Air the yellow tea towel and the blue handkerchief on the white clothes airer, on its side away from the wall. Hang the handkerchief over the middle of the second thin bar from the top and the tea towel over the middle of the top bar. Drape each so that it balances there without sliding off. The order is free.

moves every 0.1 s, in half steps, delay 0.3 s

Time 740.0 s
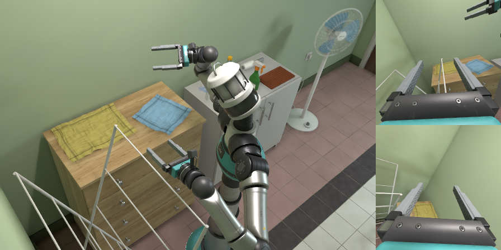C546 R473714553401508491488458590080e532760602 L485738456438508578578516560080e567770373

hold
R496504505498500499500 L501500496
R490512511497502497500 L505498491
R480526523492504493500 L510496482500502500500
R471542539488506492496 L514492469500504500500
R462558553483508488500 L522490459501506498500
R457572562480510485500 L529486450499506497500
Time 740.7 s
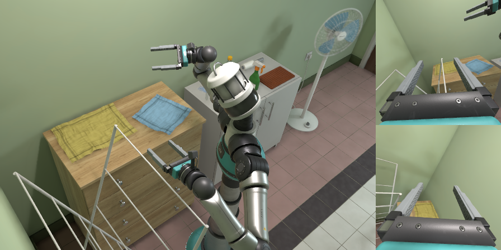C546 R471717555401510492489462592080e529764600 L486738453438508578578516560080e568772373

R461578567480512483500 L531486451498504499500
R468580567482514484495 L528486459
R473582569482514484500 L520488471
R480586569482516486500 L513492481
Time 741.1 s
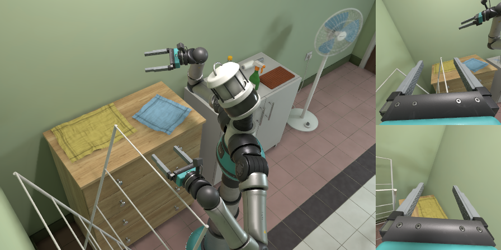C546 R462732568402520496492476597076e524783593 L492735443441508581581516557080e568780375

R490588570485520487500 L507496492
R500588570488522486496
R512588567490522486500
R521588566491524489500
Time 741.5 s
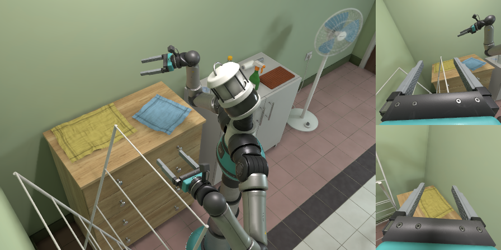C546 R458751583405531505501489599071e528798585 L495733439442509581581516557080e569782376

R530588562494524487500
R539586561494524487497
R543586560492522485500
R542588558492520480500e557522485
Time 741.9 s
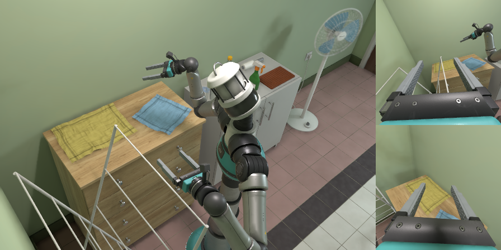C546 R463771598410541518518495598067e537809578 L495733439442509581581516557080e569782376

R540588557490520478500e562512497
R542586558490518478500
R543584556488516477500
R543584556487514475500
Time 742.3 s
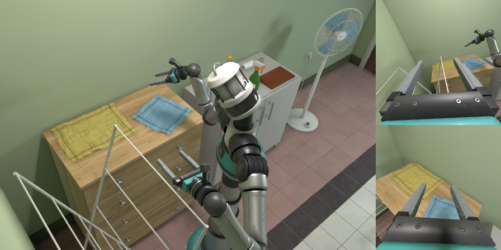C546 R472790610421554529532497595064e549815574 L495733439442509581581516557080e569782376

R541584553486514472500e531490514
R541582553486514472500e533484521
R542580552484512472500e536476531
R541578549484510472500e527474532
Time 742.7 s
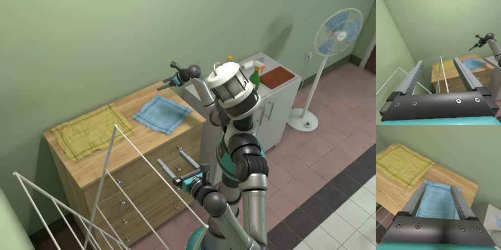C546 R482808622436570531542499591064e556815575 L495733439442509581581516557080e569782376

R538572546485510474500
R535562541487508477500
R526548530490506480500e509474524
R517530518494504487500e512476521
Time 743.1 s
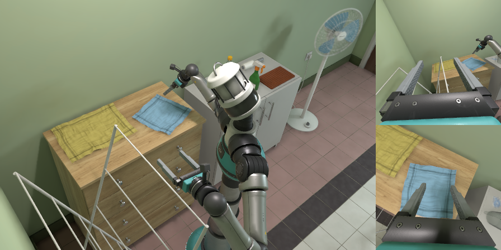C546 R491825633454585526550500587064e562810581 L495733439442509581581516557080e569782376

R510516509496502494500e508486513
hold
hold
hold
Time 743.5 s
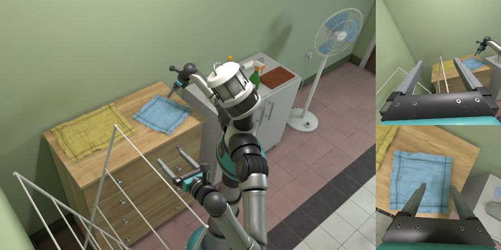C546 R495833638464591522552500585064e563805585 L495733439442509581581516557080e569782376

hold
R497512501
R494530504
R491554508
R491574510
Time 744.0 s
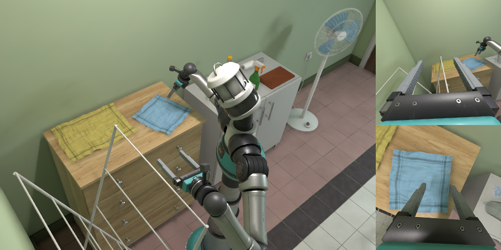C546 R495834638464591522552500585064e563806585 L495733439442509581581516557080e569782376

R491584510
R491582508
R494564504e489516484
R499544502
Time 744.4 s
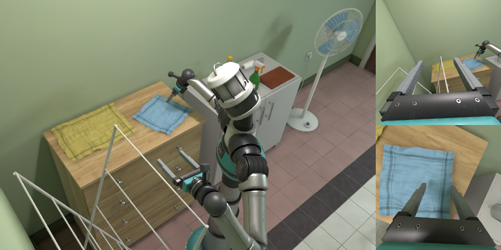C546 R493849640464591522552500585064e563808582 L495733439442509581581516557080e569782376

R499526502
R500516500
R500506500
hold
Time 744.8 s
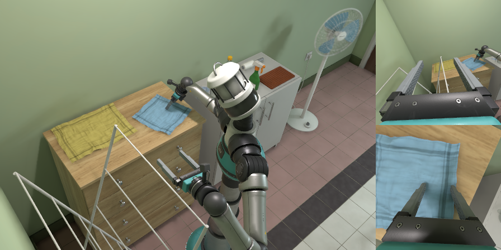C546 R493859640464591522552500585064e561811580 L495733439442509581581516557080e569782376

R500500500
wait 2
R500506500
R500510500
R500508500
R500508500500500500497
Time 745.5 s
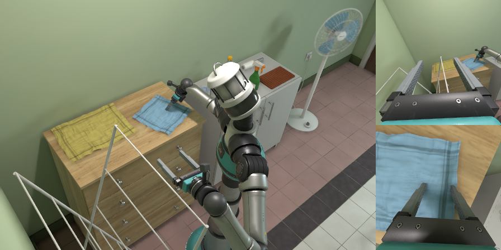C546 R493860640464591522552500585064e561811580 L495733439442509581581516557080e569782376

hold
hold
hold
hold
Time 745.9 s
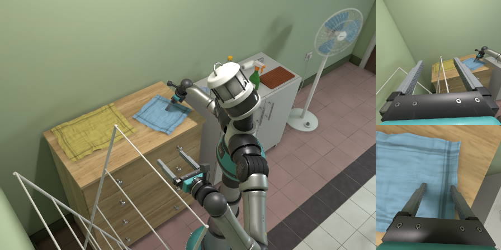C546 R493861641464590523552499585061e561811579 L495733439442509581581516557080e569782376

hold
R501506498498500499490
R501506498498500499490
R501506498498500499490
R501506498500500500490
R501506498500500500490
R503506499498500499490
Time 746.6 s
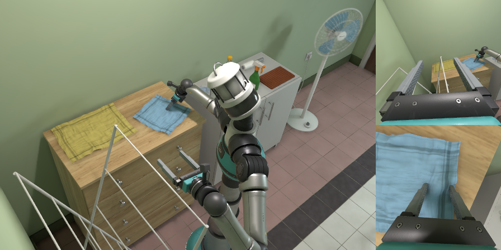C546 R493861641464590523552500585050e561811579 L495733439442509581581516557080e569782376

R503506499498500499490
R503506499499500502490
R501506498499500502490
R501506498500500500490
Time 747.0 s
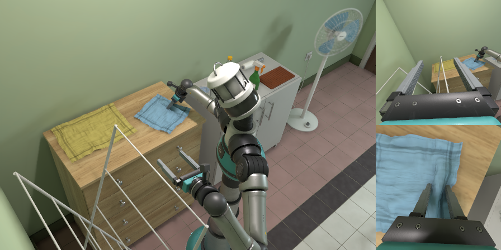C546 R493861641463590523552499585030e561811579 L495733439442509581581516557080e569782376

hold
R501506498498500499497
R501506498498500499494
R501506498498500499495
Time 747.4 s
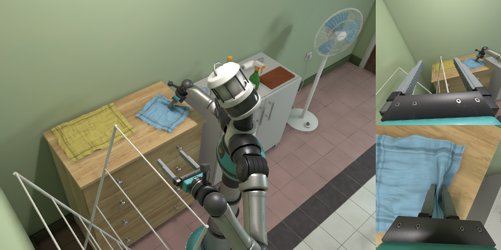C546 R493861641462590524552499585013e562811579 L495733439442509581581516557080e569782376

hold
hold
hold
hold
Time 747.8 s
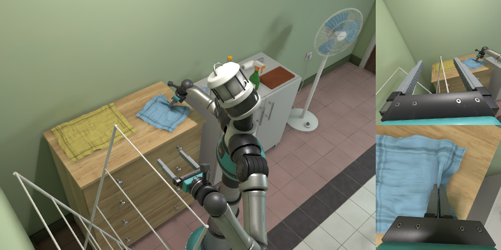C546 R493861641462590523552500585002e562811579 L495733439442509581581516557080e569782376

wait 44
R503504499
R501494496
R499480496
R496450492500496500500
R494426487502492501500
R494406481502488501500e505484518
R493398477500484500500e500480521
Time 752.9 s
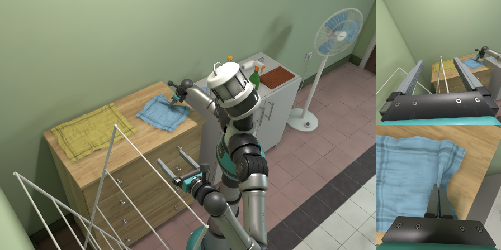C546 R493858640463590523552500585002e563810580 L495733439442509581581516557080e569782376

R492392474502480501500
R492394472502476501500
R495400471502470501500
R493404468504468501500
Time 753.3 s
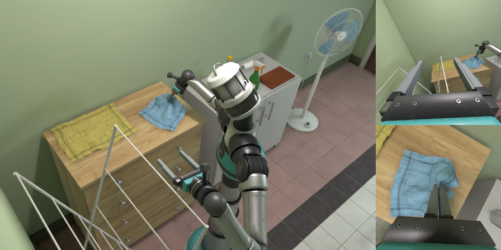C546 R491837636460589520543499590002e563806585 L495733439442509581581516557080e569782376

R493408468504466501500e505450537
R495414469502466501500e516436541
R497426472501468503500e518436535
R496438473501470503500e510450526
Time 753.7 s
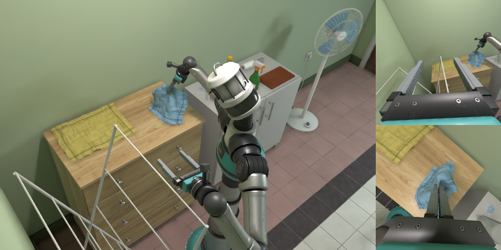C546 R489815629455588513522497597002e563797592 L495733439442509581581516557080e569782376

R498458480502478501500e503468516
R497476489502488501500e501482509
R499488496
hold
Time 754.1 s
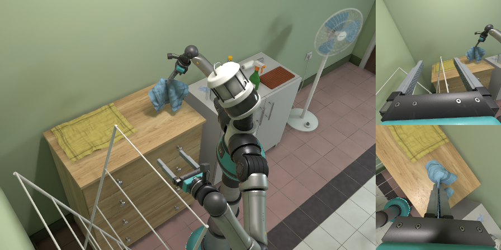C546 R488799624452588504500495600002e565786598 L495733439442509581581516557080e569782376

hold
hold
hold
hold
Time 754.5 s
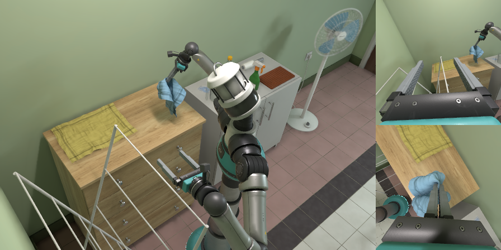C546 R488797623452587503496495600002e566785599 L495733439442509581581516557080e569782376

hold
hold
hold
hold
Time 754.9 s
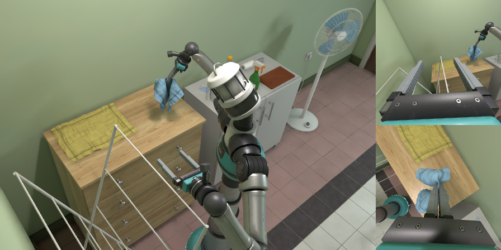C546 R488797623452587503496495600002e566785599 L495733439442509581581516557080e569782376

hold
hold
hold
hold
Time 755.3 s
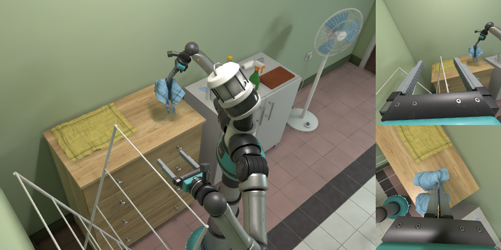C546 R488797623452587503497495600002e566785599 L495733439442509581581516557080e569782376

hold
hold
hold
hold
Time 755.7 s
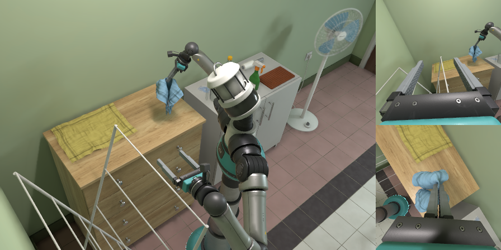C546 R488797623452587503497495600002e566785599 L495733439442509581581516557080e569782376

hold
hold
hold
hold
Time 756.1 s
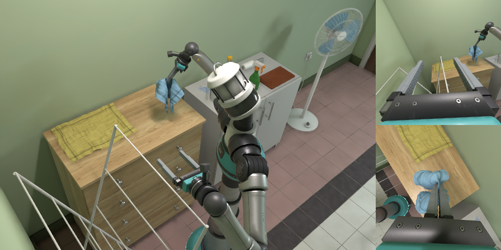C546 R488797623452587503497495600002e566785599 L495733439442509581581516557080e569782376

hold
hold
hold
hold
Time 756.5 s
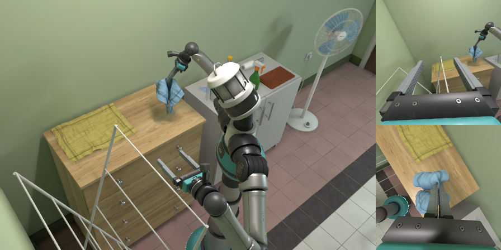C546 R488797623452587503497495600002e566785599 L495733439442509581581516557080e569782376

hold
hold
hold
hold
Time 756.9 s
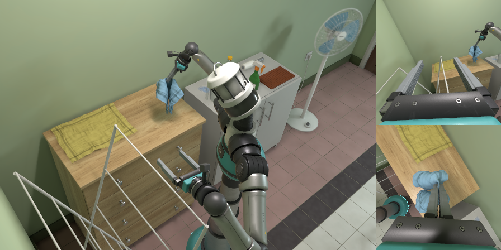C546 R488797623452587503497495600002e566785599 L495733439442509581581516557080e569782376

hold
hold
hold
hold
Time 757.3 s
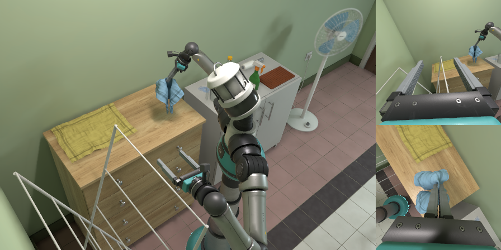C546 R488797623452587503497495600002e566785599 L495733439442509581581516557080e569782376

hold
hold
hold
hold
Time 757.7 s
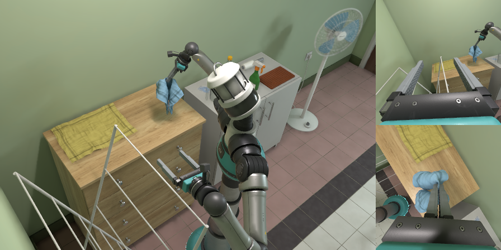C546 R488797623452587503497495600002e566785599 L495733439442509581581516557080e569782376

hold
hold
hold
hold
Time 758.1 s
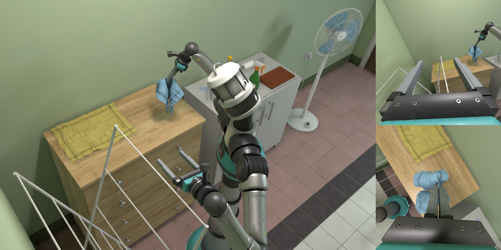C546 R488797623452587503497495600002e566785599 L495733439442509581581516557080e569782376

hold
hold
hold
hold
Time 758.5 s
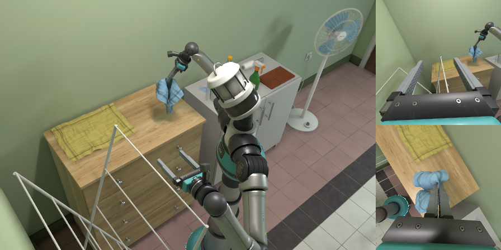C546 R488797623452587503497495600002e566785599 L495733439442509581581516557080e569782376

hold
hold
hold
hold
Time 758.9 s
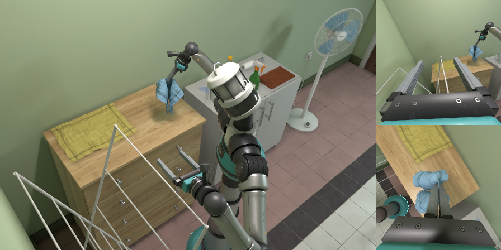C546 R488797623452587503497495600002e566785599 L495733439442509581581516557080e569782376

hold
hold
hold
R496500492500496500500
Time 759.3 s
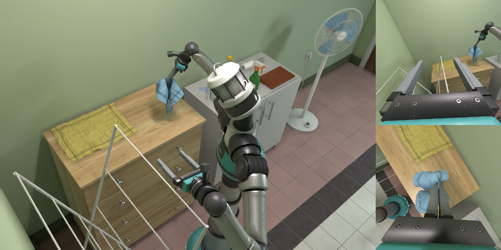C546 R488797623452587503497495600002e566785599 L495733439442509581581516557080e569782376

R490500484499492502500
R483500469499488504500
R476502452498482506500
R468502437499474510500
R463502425498470512500
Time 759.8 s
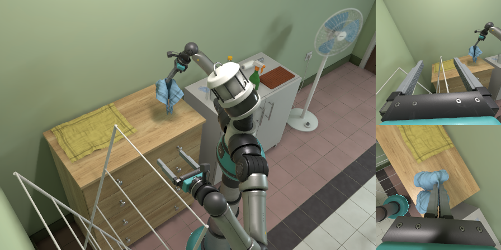C546 R487797621451587501493495600002e565785598 L495733439442509581581516557080e569782376

R463504419498468512500
R462502416498466512500
R464502417498466512500
R465502415498466512500
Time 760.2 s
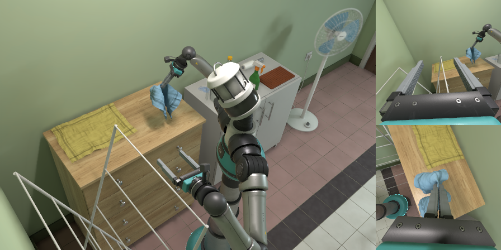C546 R480798606445583490474495596002e564788597 L495733439442509581581516557080e569782376

R468504416500466513500
R470504417499466515500
R471504415499466515500
R473504415499466515500
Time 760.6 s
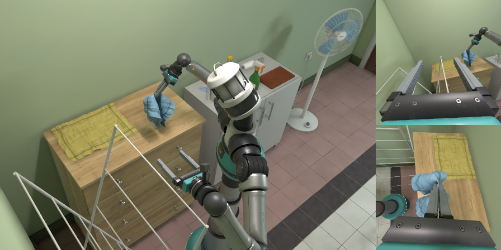C546 R472798588443578475451492587002e561789597 L495733439442509581581516557080e569782376

R475506416499466515500
R477506417501468515500
R481506416501468515500
R484506415501468515500
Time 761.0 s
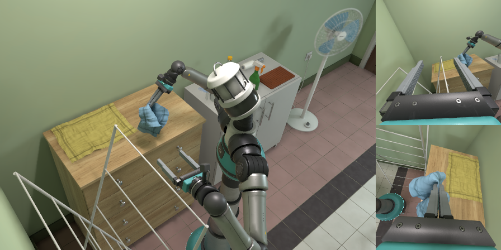C546 R465800569443572460431486571002e557790597 L495733439442509581581516557080e569782376

R484506415501468517500
R487508416501468517500
R492510415503468518500
R494510414505470518500
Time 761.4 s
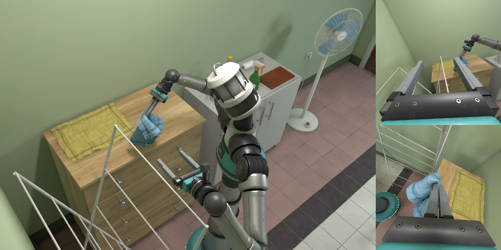C546 R461801550447566447418476553002e551789597 L495733439442509581581516557080e569782376

R496510415505470518500
R501510414502470520500
R505512415504470520500
R511514415503472522500
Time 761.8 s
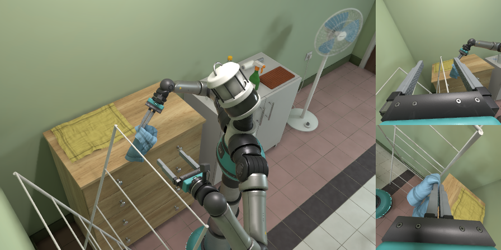C546 R459803531452561437412464531002e544788597 L495733439442509581581516557080e569782376

R515516416505472523500
R518516418505472523500
R519516416505474523500
R520518414505474523500
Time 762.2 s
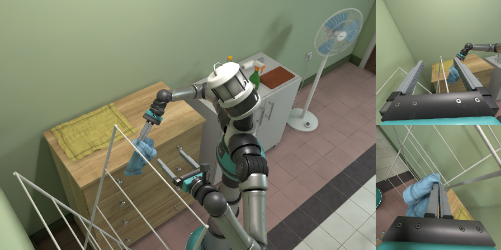C546 R461806512458556428414449511002e537791594 L495733439442509581581516557080e569782376

R518518413505474523500
R516518411505474525500
R515518408505476525500
R514518406505478523500
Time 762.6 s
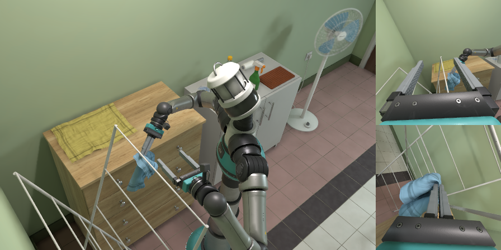C546 R465809493464552422424435492002e530800585 L495733439442509581581516557080e569782376

R509518402506480521500
R503518400506480521500
R494518397505484518500
R485518396503490516500
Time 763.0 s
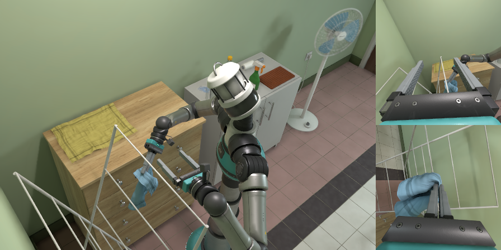C546 R468813473470549418440423477002e522808571 L495733439442509581581516557080e569782376

R477516402502496513500
R470516410501500511500
R468520424499504508500
R468524437501506504500
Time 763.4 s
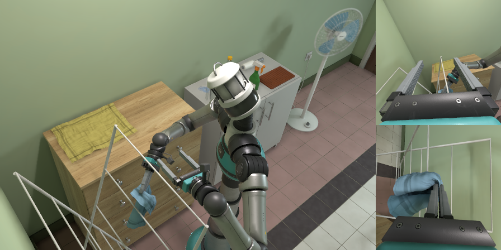C546 R466817450472548417454417468002e515813552 L495733439441509581581516557080e569782376

R469532454506508502500
R471540467509508499500
R478548482513508492500e497498459
R488550492517508487500e495496465
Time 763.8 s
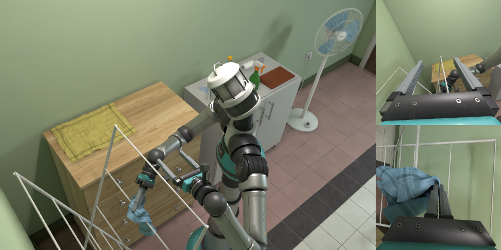C546 R460822434468547418458415468002e512814538 L495733439441509581581516557080e569782376

R494544498518506485500e492494472
R497536501517504487500
R497524501511502491500
R499514502506502494500
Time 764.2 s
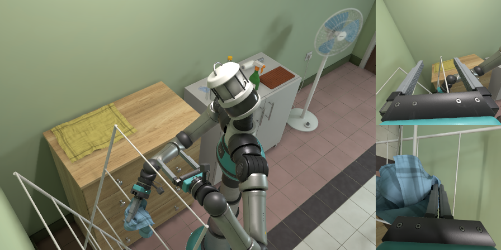C546 R456832430467558426450422462002e510813530 L495733439442509581581516557080e569782376

R500506500
R500502500
hold
hold
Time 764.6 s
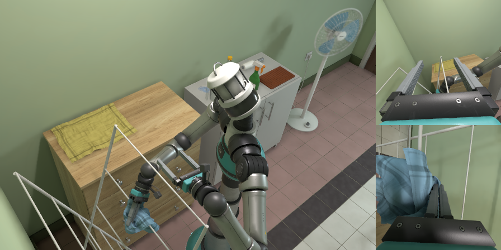C546 R456837430470565431445429457002e509812528 L495733439442509581581516557080e569782376

hold
hold
hold
hold
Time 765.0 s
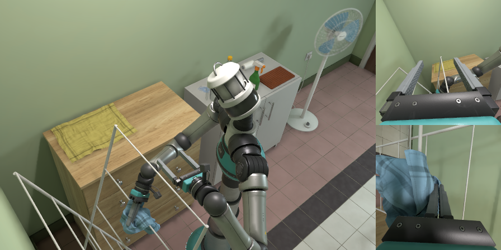C546 R456837430470565431445429457002e509812528 L495733439442509581581516557080e569782376

hold
hold
hold
hold
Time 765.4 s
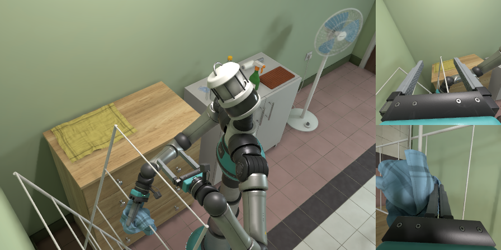C546 R456837430470565431445429457002e509812528 L495733439442509581581516557080e569782376

hold
hold
hold
hold
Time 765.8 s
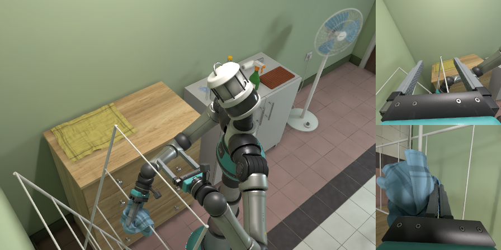C546 R456837430470565431445429457002e509812528 L495733439442509581581516557080e569782376

hold
hold
hold
hold
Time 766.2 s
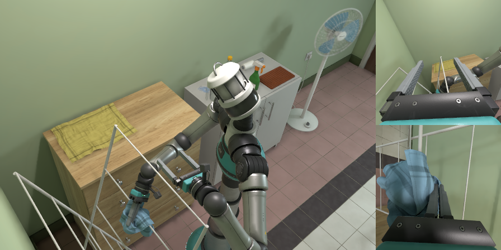C546 R456837430470565431445429457002e509812528 L495733439442509581581516557080e569782376

hold
hold
hold
hold
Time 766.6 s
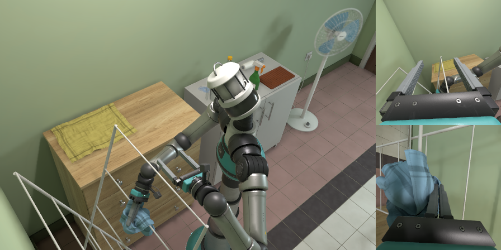C546 R456837430470565431445429457002e509812528 L495733439442509581581516557080e569782376

hold
hold
hold
R499494502502500501511
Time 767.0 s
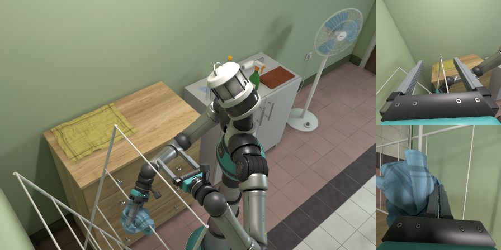C546 R456837430470565431445429457002e509812528 L495733439442509581581516557080e569782376

R499486504502500501521
R497486503500500500500
R497488501
hold
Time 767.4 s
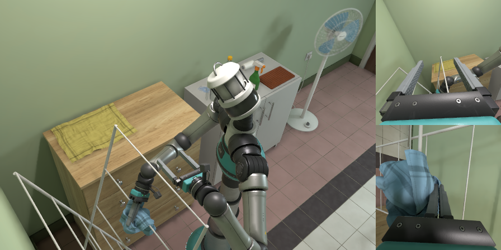C546 R456836430469566431445429456008e509811528 L495733439442509581581516557080e569782376

hold
hold
R497496501497500503500
R495488503492498506500
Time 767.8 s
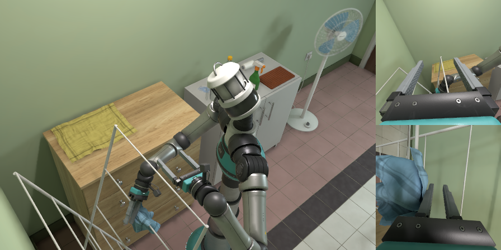C546 R455834431470566431445429457023e508811528 L495733439442509581581516557080e569782376

R491478508486498510500
R487468515481496513500
R486458523474494517500
R483450534469494517503
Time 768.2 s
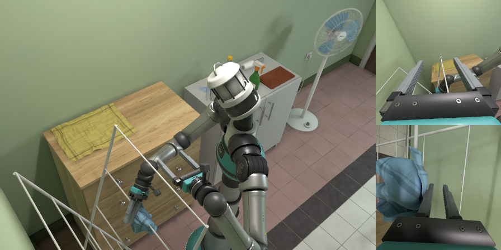C546 R455832431468562428447425459023e509812531 L495733439442509581581516557080e569782376

R484446556473494512500
R488446574477492505500
R496456589487494496500e507482582
R501468599496496486500
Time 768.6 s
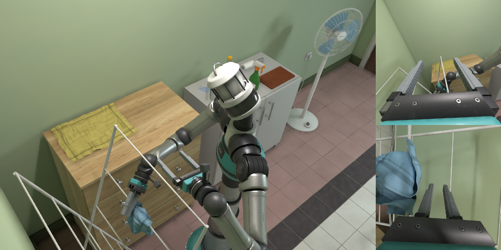C546 R451823437465543417458413473026e511812543 L495733439442509581581516557080e569782376

R507478601501500477500
R507486601501506471500
R508490597502510469500
R508492591504512470500
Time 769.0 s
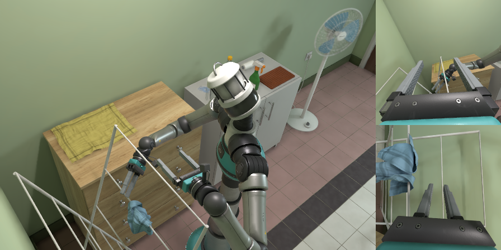C546 R450814458470538412454414479026e512807561 L495733439442509581581516557080e569782376

R509494589504514470500
R509496587504516470500
R509496583504516468500
R509496581504516468503
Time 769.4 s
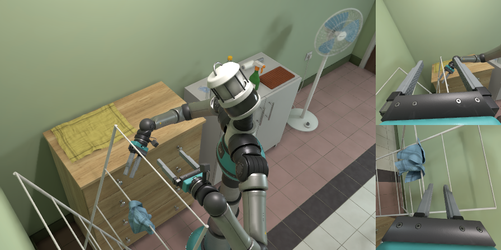C546 R452812479473546416434427482026e517800576 L495733439442509581581516557080e569782376

R507498580504518470500
R507500580504520470500
R504500579503520472500e525468533
R500500578501522471500
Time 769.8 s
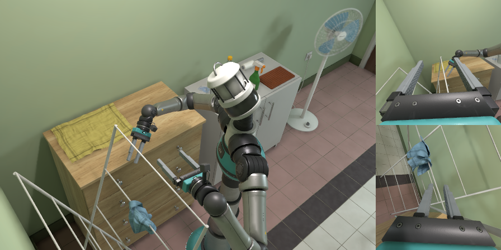C546 R454811497474555421417446490029e522792586 L495733439442509581581516557080e569782376

R499502573500524473500
R495502572502526475505
R492504571501528477500
R491504566499528479504
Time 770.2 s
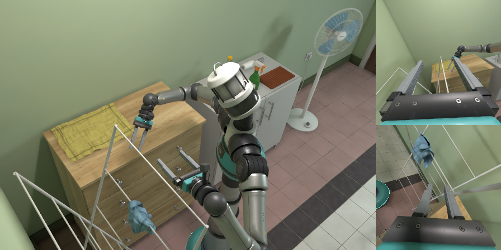C546 R455811514475562426406466504029e528784594 L495733439442509581581516557080e569782376

R488506563499530479500
R485506560500532481503
R484506556499532483500
R483508553499534485504
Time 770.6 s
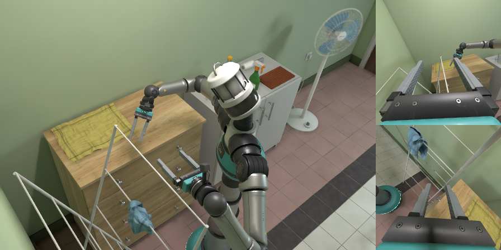C546 R453812530471567431404482524038e532777599 L495733439442509581581516557080e569782376

R479508552501534485500
R479508550501534485504
R479508546500534487500
R478510543499536489505
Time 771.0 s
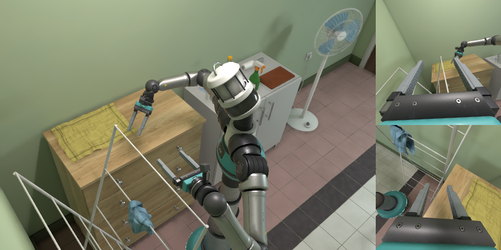C546 R449814542463571440412495547045e535770601 L495733439442509581581516557080e569782376

R476510543499536491500
R476512541499536491504
R478510541501536492500
R478510541501536492504
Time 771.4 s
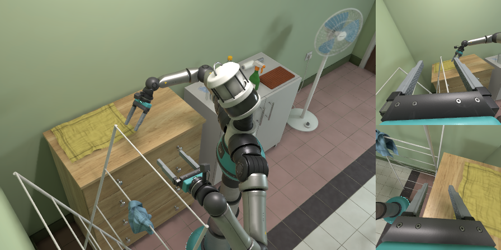C546 R444816552455574450427503569054e535766602 L495733439442509581581516557080e569782376

R478512541501536492500
R478514541501536492503
R478512541500536494500
R478514541500536494503
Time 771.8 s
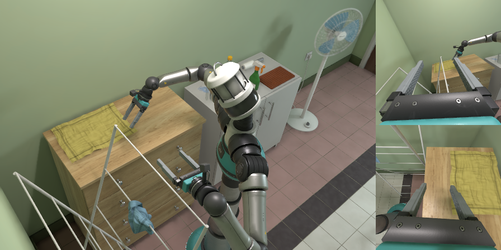C546 R439818561449578463449507586062e535766602 L495733439442509581581516557080e569782376

R480514542500538494500
R480516542502538494503
R479516544502538494500
R482516542501536496500
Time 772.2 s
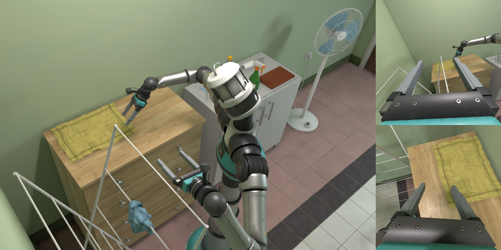C546 R435821570445581478474509596068e533770600 L495733439442509581581516557080e569782376

R484516543501536496500
R484518543503538497504
R484518543503538497500
R484520543503538497500
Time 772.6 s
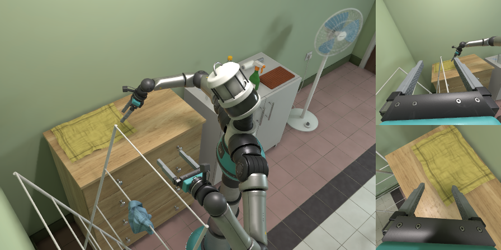C546 R431825579444583495502508600071e529775598 L495733439442509581581516557080e569782376

R486520544504536499500
R486520542504536499500
R488520542504538499500
R488520542504536499500
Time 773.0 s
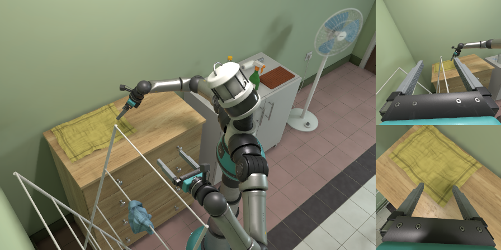C546 R427829589447584512530505595075e524781594 L495733439442509581581516557080e569782376

R490520537504532499500
R494516532504528499500
R494512523504520501500
R498508514504512501500
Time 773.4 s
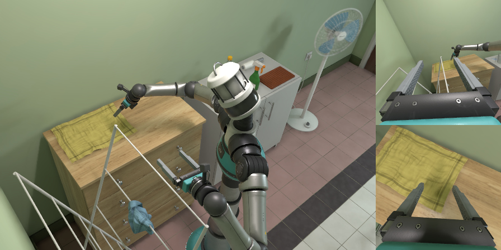C546 R424833598454584528555502584075e519785589 L495733439442509581581516557080e569782376

R498504506502506501500
R499500502
hold
hold
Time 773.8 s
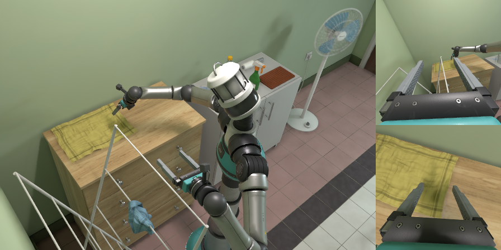C546 R424836602458583537565500576075e516786586 L495733439442509581581516557080e569782376

R495512503
R487526506
R477550512
R472568514500502500500
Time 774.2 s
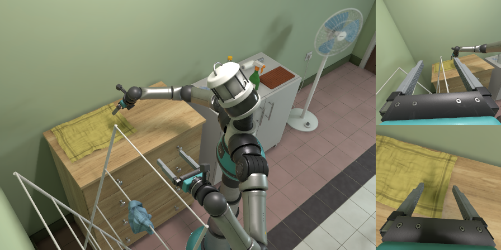C546 R423837602458583537566500575075e516787586 L495733439442509581581516557080e569782376

R475580513
R478580510
R487564506e471504465
R493544502e482498479
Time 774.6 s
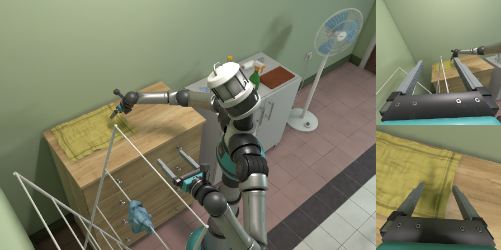C546 R418850605459583537566500575075e510790578 L495733439442509581581516557080e569782376

R497526501e489498488
R500516500e494498494
hold
hold
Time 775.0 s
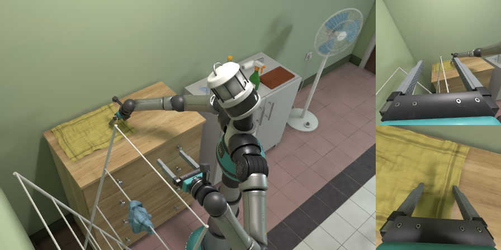C546 R416860606458583537566500575075e505790572 L495733439442509581581516557080e569782376

hold
hold
R500508500497500501490
R500506500497500501490
R501506498497500501490
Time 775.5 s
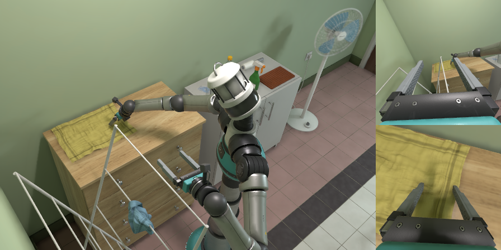C546 R416860606458583538566499575075e504790572 L495733439442509581581516557080e569782376

R501506498500500500487
hold
R501506498497500501490
R501506498497500501490
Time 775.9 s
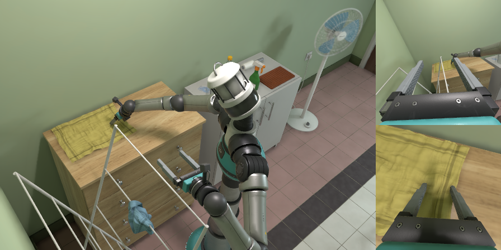C546 R416860606458582538566499575053e505790572 L495733439442509581581516557080e569782376

R501506498499500502490
R501506496500500500490
R501506498500500500490
R501506498
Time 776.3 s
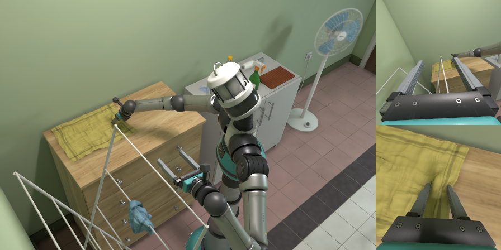C546 R416860606457582539566500575034e505790573 L495733439442509581581516557080e569782376

R501506498498500499492
hold
R501506496499500502491
R501506496499500502491
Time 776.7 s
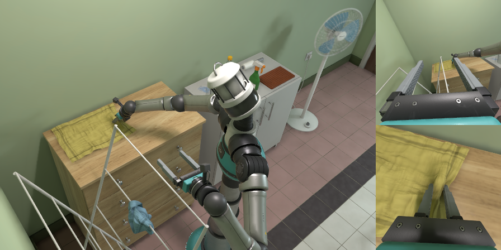C546 R416860606457581539566499575017e505791573 L495733439442509581581516557080e569782376

R503506499
R503506499501500498503
R503506499501500498495
R503506499498500499495
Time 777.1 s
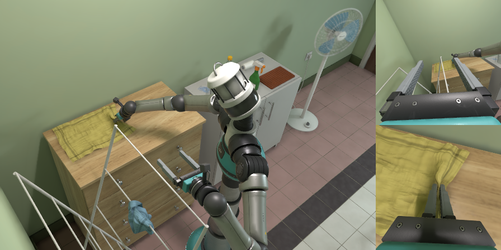C546 R416860606456581539566500575007e506791573 L495733439442509581581516557080e569782376

R503506499498500499495
hold
hold
hold
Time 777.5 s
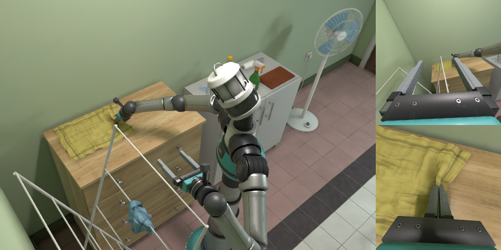C546 R416860606455581539566500575002e506791573 L495733439442509581581516557080e569782376

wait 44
R502504501
R503496499
R501480496499498497500
R499452496
R496426492499496497500
R495408488499494497500
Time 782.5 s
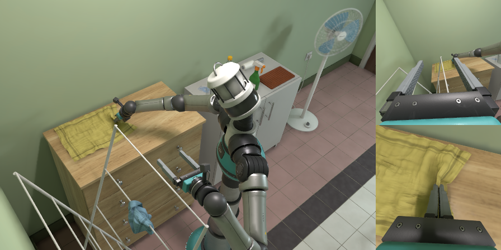C546 R416859605456581539566500575002e507790574 L495733439442509581581516557080e569782376

R495396484499492497500
R495392482497488497500
R497392482497486495500
R498394480499484496500
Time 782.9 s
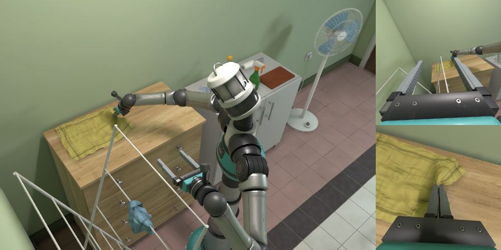C546 R415843603456582537564500577002e509784581 L495733439442509581581516557080e569782376

R497394476499482496500
R497394476497480495500
R498394474497478495500
R500396473497476495500
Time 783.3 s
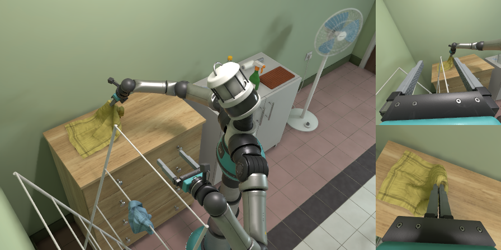C546 R414819599454584531555499584002e508776585 L495733439442509581581516557080e569782376

R500398473497474495500
R501400471497472495500
R502404469499470497500
R503414472499472497500
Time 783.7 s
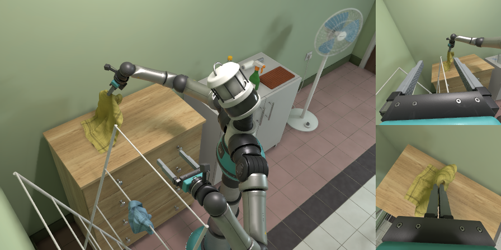C546 R414796593453586521539499592002e505766584 L495733439442509581581516557080e569782376

R503426478499478496500
R501448484499484497500
R499470489501490498500
R499486496500494500500
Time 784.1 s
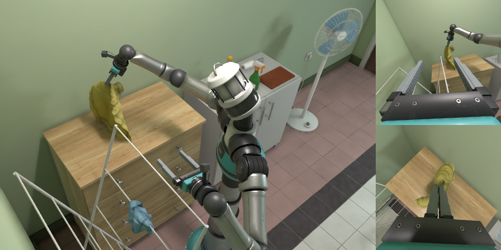C546 R414775587452587510519500598002e500757581 L495733439442509581581516557080e569782376

R501496498
hold
hold
hold
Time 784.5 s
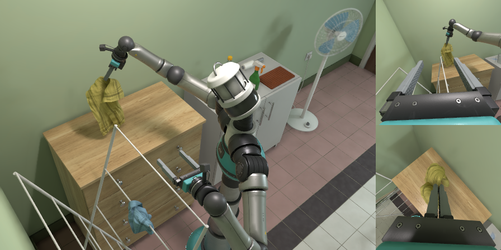C546 R414769585453588506512499599002e499754580 L495733439442509581581516557080e569782376

hold
hold
hold
hold
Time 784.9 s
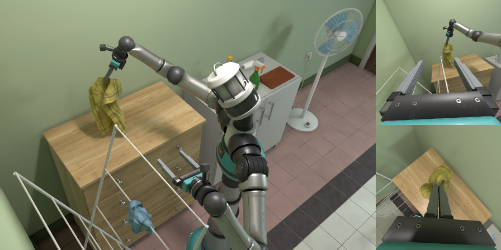C546 R414769585452588506512500599002e499754580 L495733439442509581581516557080e569782376

hold
hold
hold
hold
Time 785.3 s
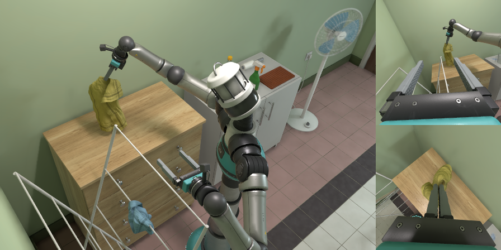C546 R414770585452588506512500599002e499754580 L495733439442509581581516557080e569782376

hold
hold
hold
hold
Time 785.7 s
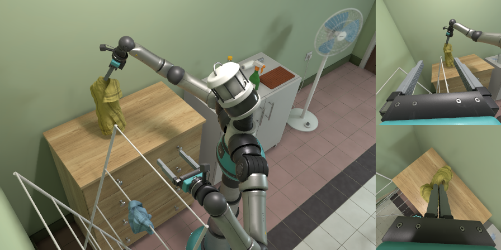C546 R414770585452588506512500599002e499754580 L495733439442509581581516557080e569782376

hold
hold
hold
hold
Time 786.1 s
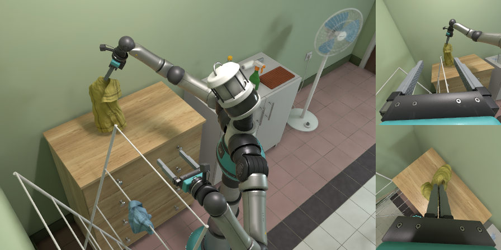C546 R414770585452588506512500599002e499754580 L495733439442509581581516557080e569782376

hold
hold
hold
hold
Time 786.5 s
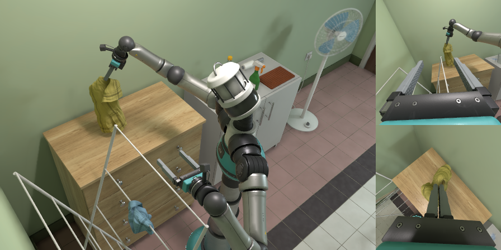C546 R414770585452588506512500599002e499754580 L495733439442509581581516557080e569782376

hold
hold
hold
hold
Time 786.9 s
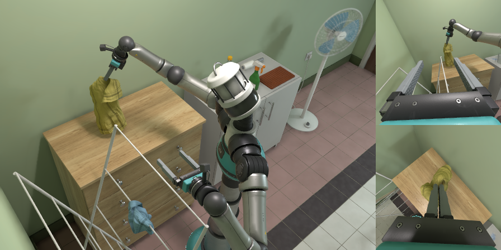C546 R414770585452588506512500599002e499754580 L495733439442509581581516557080e569782376

hold
hold
hold
hold
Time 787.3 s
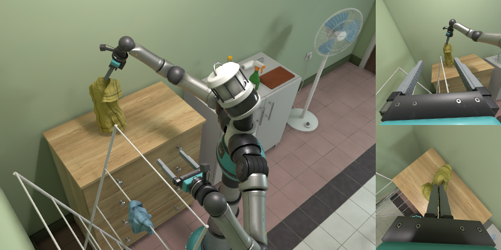C546 R414770585452588506512500599002e499754580 L495733439442509581581516557080e569782376

hold
hold
hold
hold
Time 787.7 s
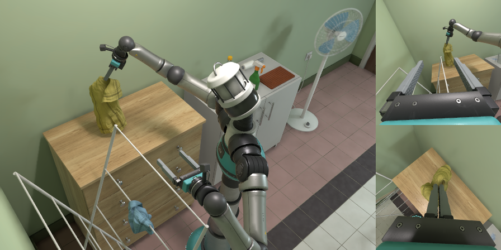C546 R414770585452588506512500599002e499754580 L495733439442509581581516557080e569782376

hold
hold
hold
hold
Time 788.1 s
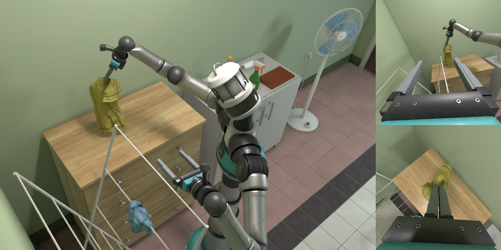C546 R414770585452588506512500599002e499754580 L495733439442509581581516557080e569782376

hold
hold
hold
hold
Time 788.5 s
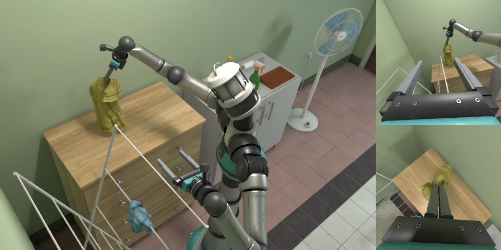C546 R414770585452588506512500599002e499754580 L495733439442509581581516557080e569782376

hold
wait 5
R503498497500498500500
R509496490500492500500
R520492483499486502500
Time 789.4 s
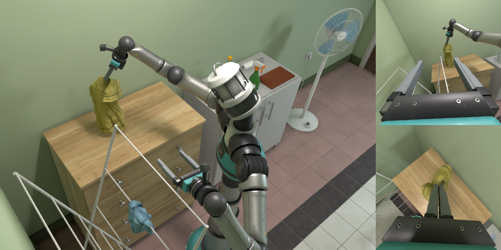C546 R414770585452588506512500599002e499754580 L495733439442509581581516557080e569782376

R529488476500480506500
R536484466499472508500
R543482457499468508500
R547482454499464508500
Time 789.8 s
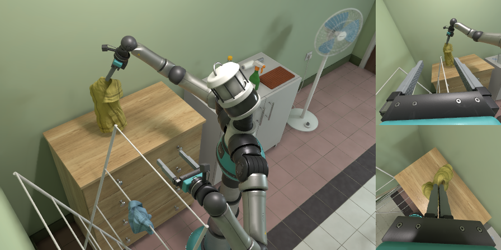C546 R418768582450587501503500600002e502756583 L495733439442509581581516557080e569782376

R549482453499462508500
R550480451499462508500
R548480450499462508500e522510516
R546480450499462508500e519508513
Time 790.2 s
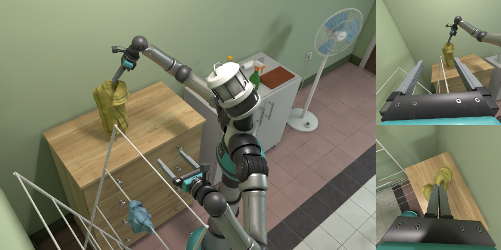C546 R427764574446584490480499598002e508759588 L495733439442509581581516557080e569782376

R546482450501462509500
R548482448501464509500
R549482447499464508500
R549482447501462509500
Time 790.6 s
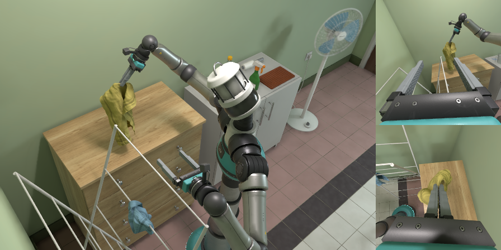C546 R438759561446579472450496587002e515760594 L495733439442509581581516557080e569782376

R547484446501462509500
R548484444501464509500
R548482442501464511500
R550482438503464511500
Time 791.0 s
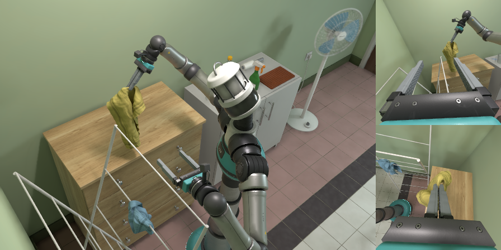C546 R449756550450576458429491570002e519760596 L495733439442509581581516557080e569782376

R548484436503464511500
R547484433503464511500
R548484431503464511500
R547486427505466512500
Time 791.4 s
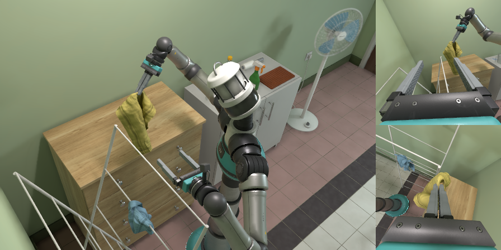C546 R460752537456573447414483548002e518761596 L495733439442509581581516557080e569782376

R544488422505466512500
R542488415505466512500
R539488412506468515500
R536490409507470517500
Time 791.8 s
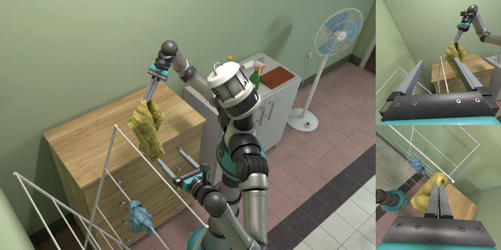C546 R470748521464571439407474524002e511761591 L495733439442509581581516557080e569782376

R532492407507472517500
R529492404508472515500
R523494402508470515500
R518494401507470517500
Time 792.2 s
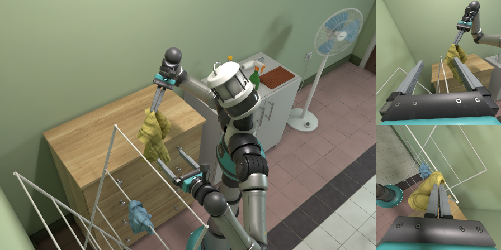C546 R478746501471570435408462501002e499759579 L495733439442509581581516557080e569782376

R514496399505472516500
R506498399506472515500
R496500398508472513500
R480502399508474513500
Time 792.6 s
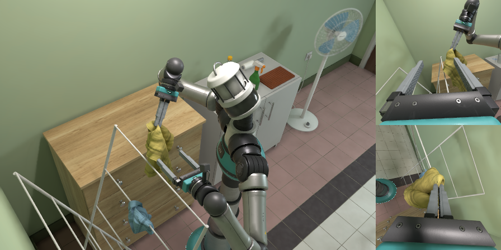C546 R483745479476571433415452479002e488754562 L495733439442509581581516557080e569782376

R467508401506476513500
R455518405507480511500
R446530413508482507500
R441544422508486502500
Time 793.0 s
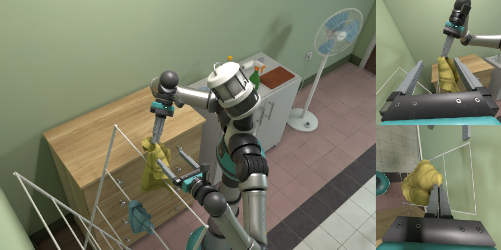C546 R479746457483573434426446459002e483750543 L495733439441509581581516557080e569782376

R438558433507492498500
R440572451508496494500
R448580466508500490500
R463582479511500487500
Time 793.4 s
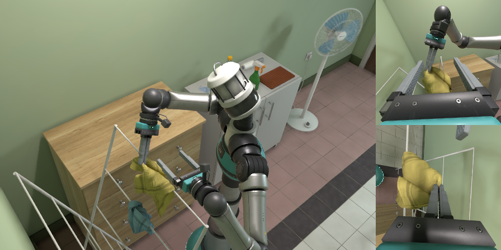C546 R468755439489578438433448447002e482751529 L495733439441509581581516557080e569782376

R478580489513500485500
R492574498513500485500
R501566504513500485500
R506560508513500487500
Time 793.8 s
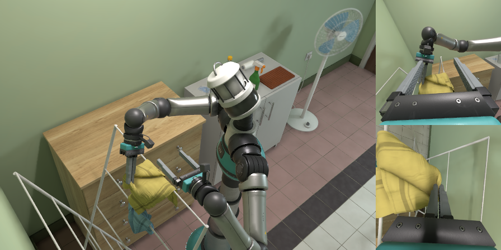C546 R460773434497583445429459442002e483756522 L495733439442509581581516557080e569782376

R508554507511500487500e504528487
R508544507510500489500e505524491
R508536507507498492500
R506522506506498496500
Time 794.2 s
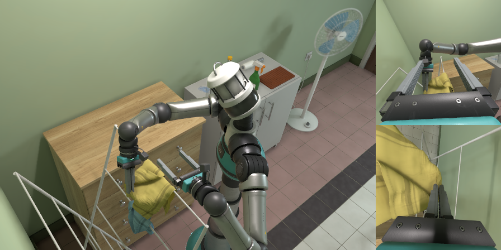C546 R461786435506588453426472439002e483761519 L495733439442509581581516557080e569782376

R503514505503500497500
R502506501
R500502500501500498500
hold
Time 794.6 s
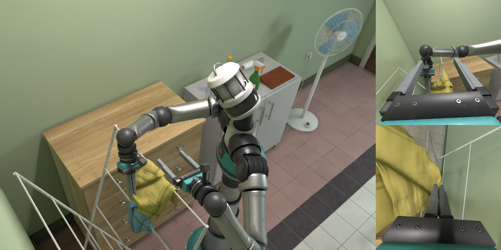C546 R462792436511589456425478438002e484763519 L495733439442509581581516557080e569782376

hold
hold
hold
hold
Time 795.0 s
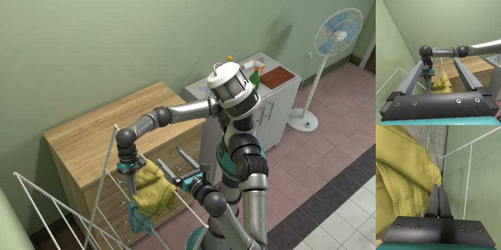C546 R462792436511589457425479437002e484763518 L495733439442509581581516557080e569782376

hold
hold
hold
hold
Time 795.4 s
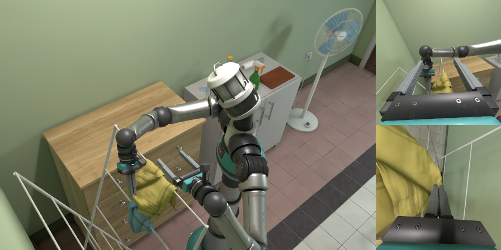C546 R462792436511589457425479438002e484763518 L495733439442509581581516557080e569782376

hold
hold
hold
hold
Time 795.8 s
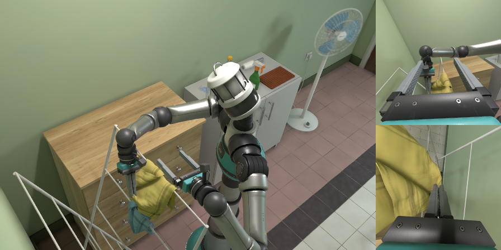C546 R462792436511589457425479438002e484763518 L495733439442509581581516557080e569782376

hold
hold
hold
hold
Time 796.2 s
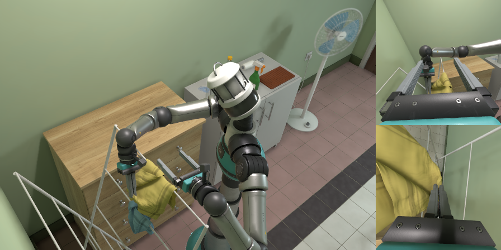C546 R462792436511589457425479438002e484763518 L495733439442509581581516557080e569782376

hold
hold
hold
hold
hold
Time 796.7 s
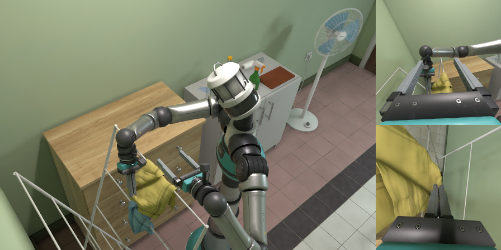C546 R462792436511589457425479438002e484763518 L495733439442509581581516557080e569782376

R500500500500500500522
hold
hold
hold
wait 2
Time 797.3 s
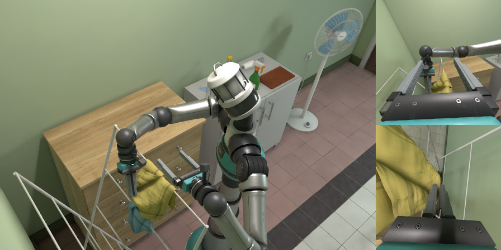C546 R462792436511589457425479438016e484763518 L495733439442509581581516557080e569782376

hold
hold
R499498502
R496488505499500502500
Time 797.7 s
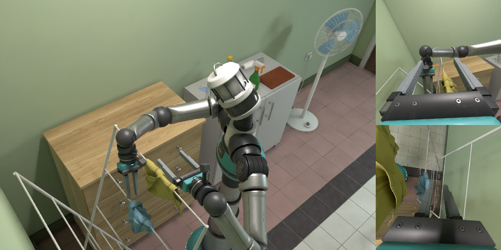C546 R462792436511589457425479438024e484763518 L495733439442509581581516557080e569782376

R490472511496500505505
R482452522491502508500
R476434534490502511517
R471418545489502513500
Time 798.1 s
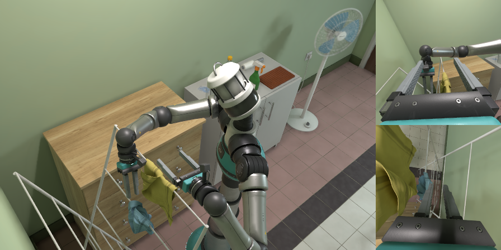C546 R462790437510589456425478438024e483762520 L495733439442509581581516557080e569782376

R470412553487502513521
R470410560487502513500
R472416560490502511524
R474424555492502510500
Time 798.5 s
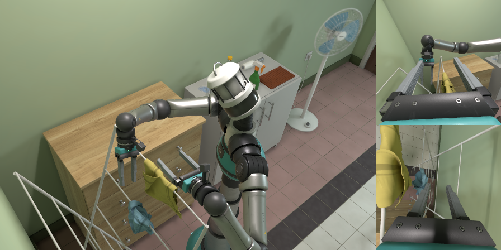C546 R456775445502586449426467441045e482756529 L495733439442509581581516557080e569782376

R479440546493502508512
R485460533496502507500
R491476520
R498490508
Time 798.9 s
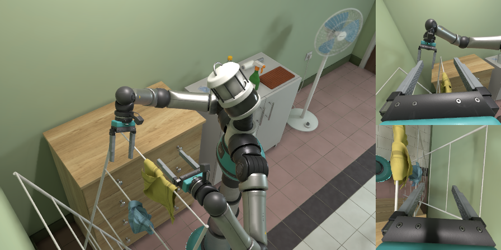C546 R450757457494582443429456445078e482749537 L495733439442509581581516557080e569782376

L501500498
R500502500
hold
hold
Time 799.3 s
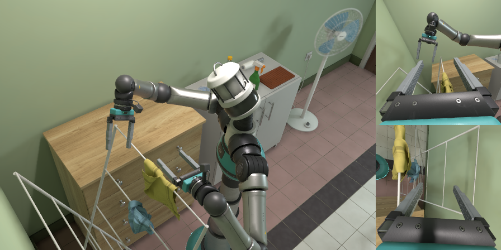C546 R448753461492581442429454446079e483748539 L495733439442509581581516557080e569782376

hold
hold
hold
hold
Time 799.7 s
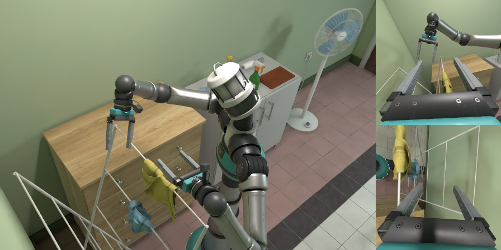C546 R448753461492581442429454446079e483748539 L495733439442509581581516557080e569782376

hold
hold
hold
hold
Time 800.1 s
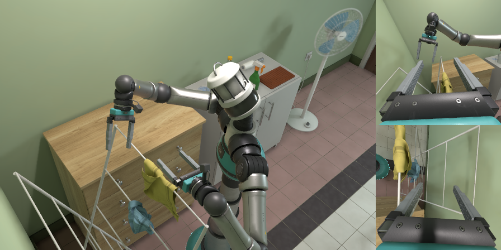C546 R448753461492581442429454446079e483748539 L495733439442509581581516557080e569782376

hold
hold
hold
hold
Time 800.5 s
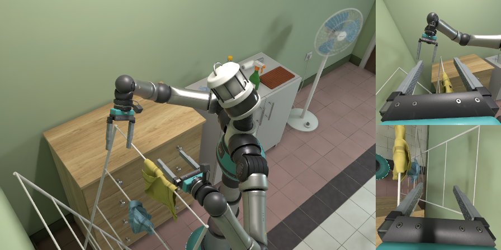C546 R448753461492581442429454446079e483748539 L495733439442509581581516557080e569782376

hold
hold
hold
hold
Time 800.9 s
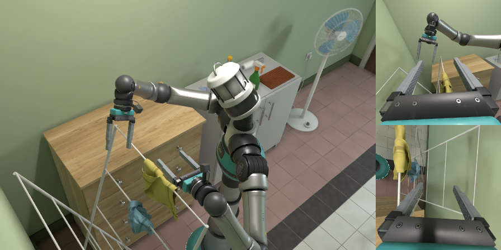C546 R448753461492581442429454446079e483748539 L495733439442509581581516557080e569782376

hold
hold
hold
hold
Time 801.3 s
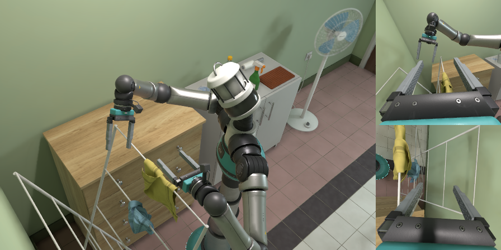C546 R448753461492581442429454446079e483748539 L495733439442509581581516557080e569782376

hold
hold
hold
hold
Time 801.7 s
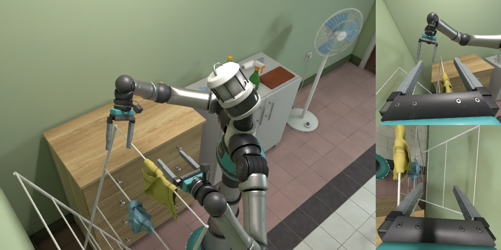C546 R448753461492581442429454446079e483748539 L495733439442509581581516557080e569782376

done
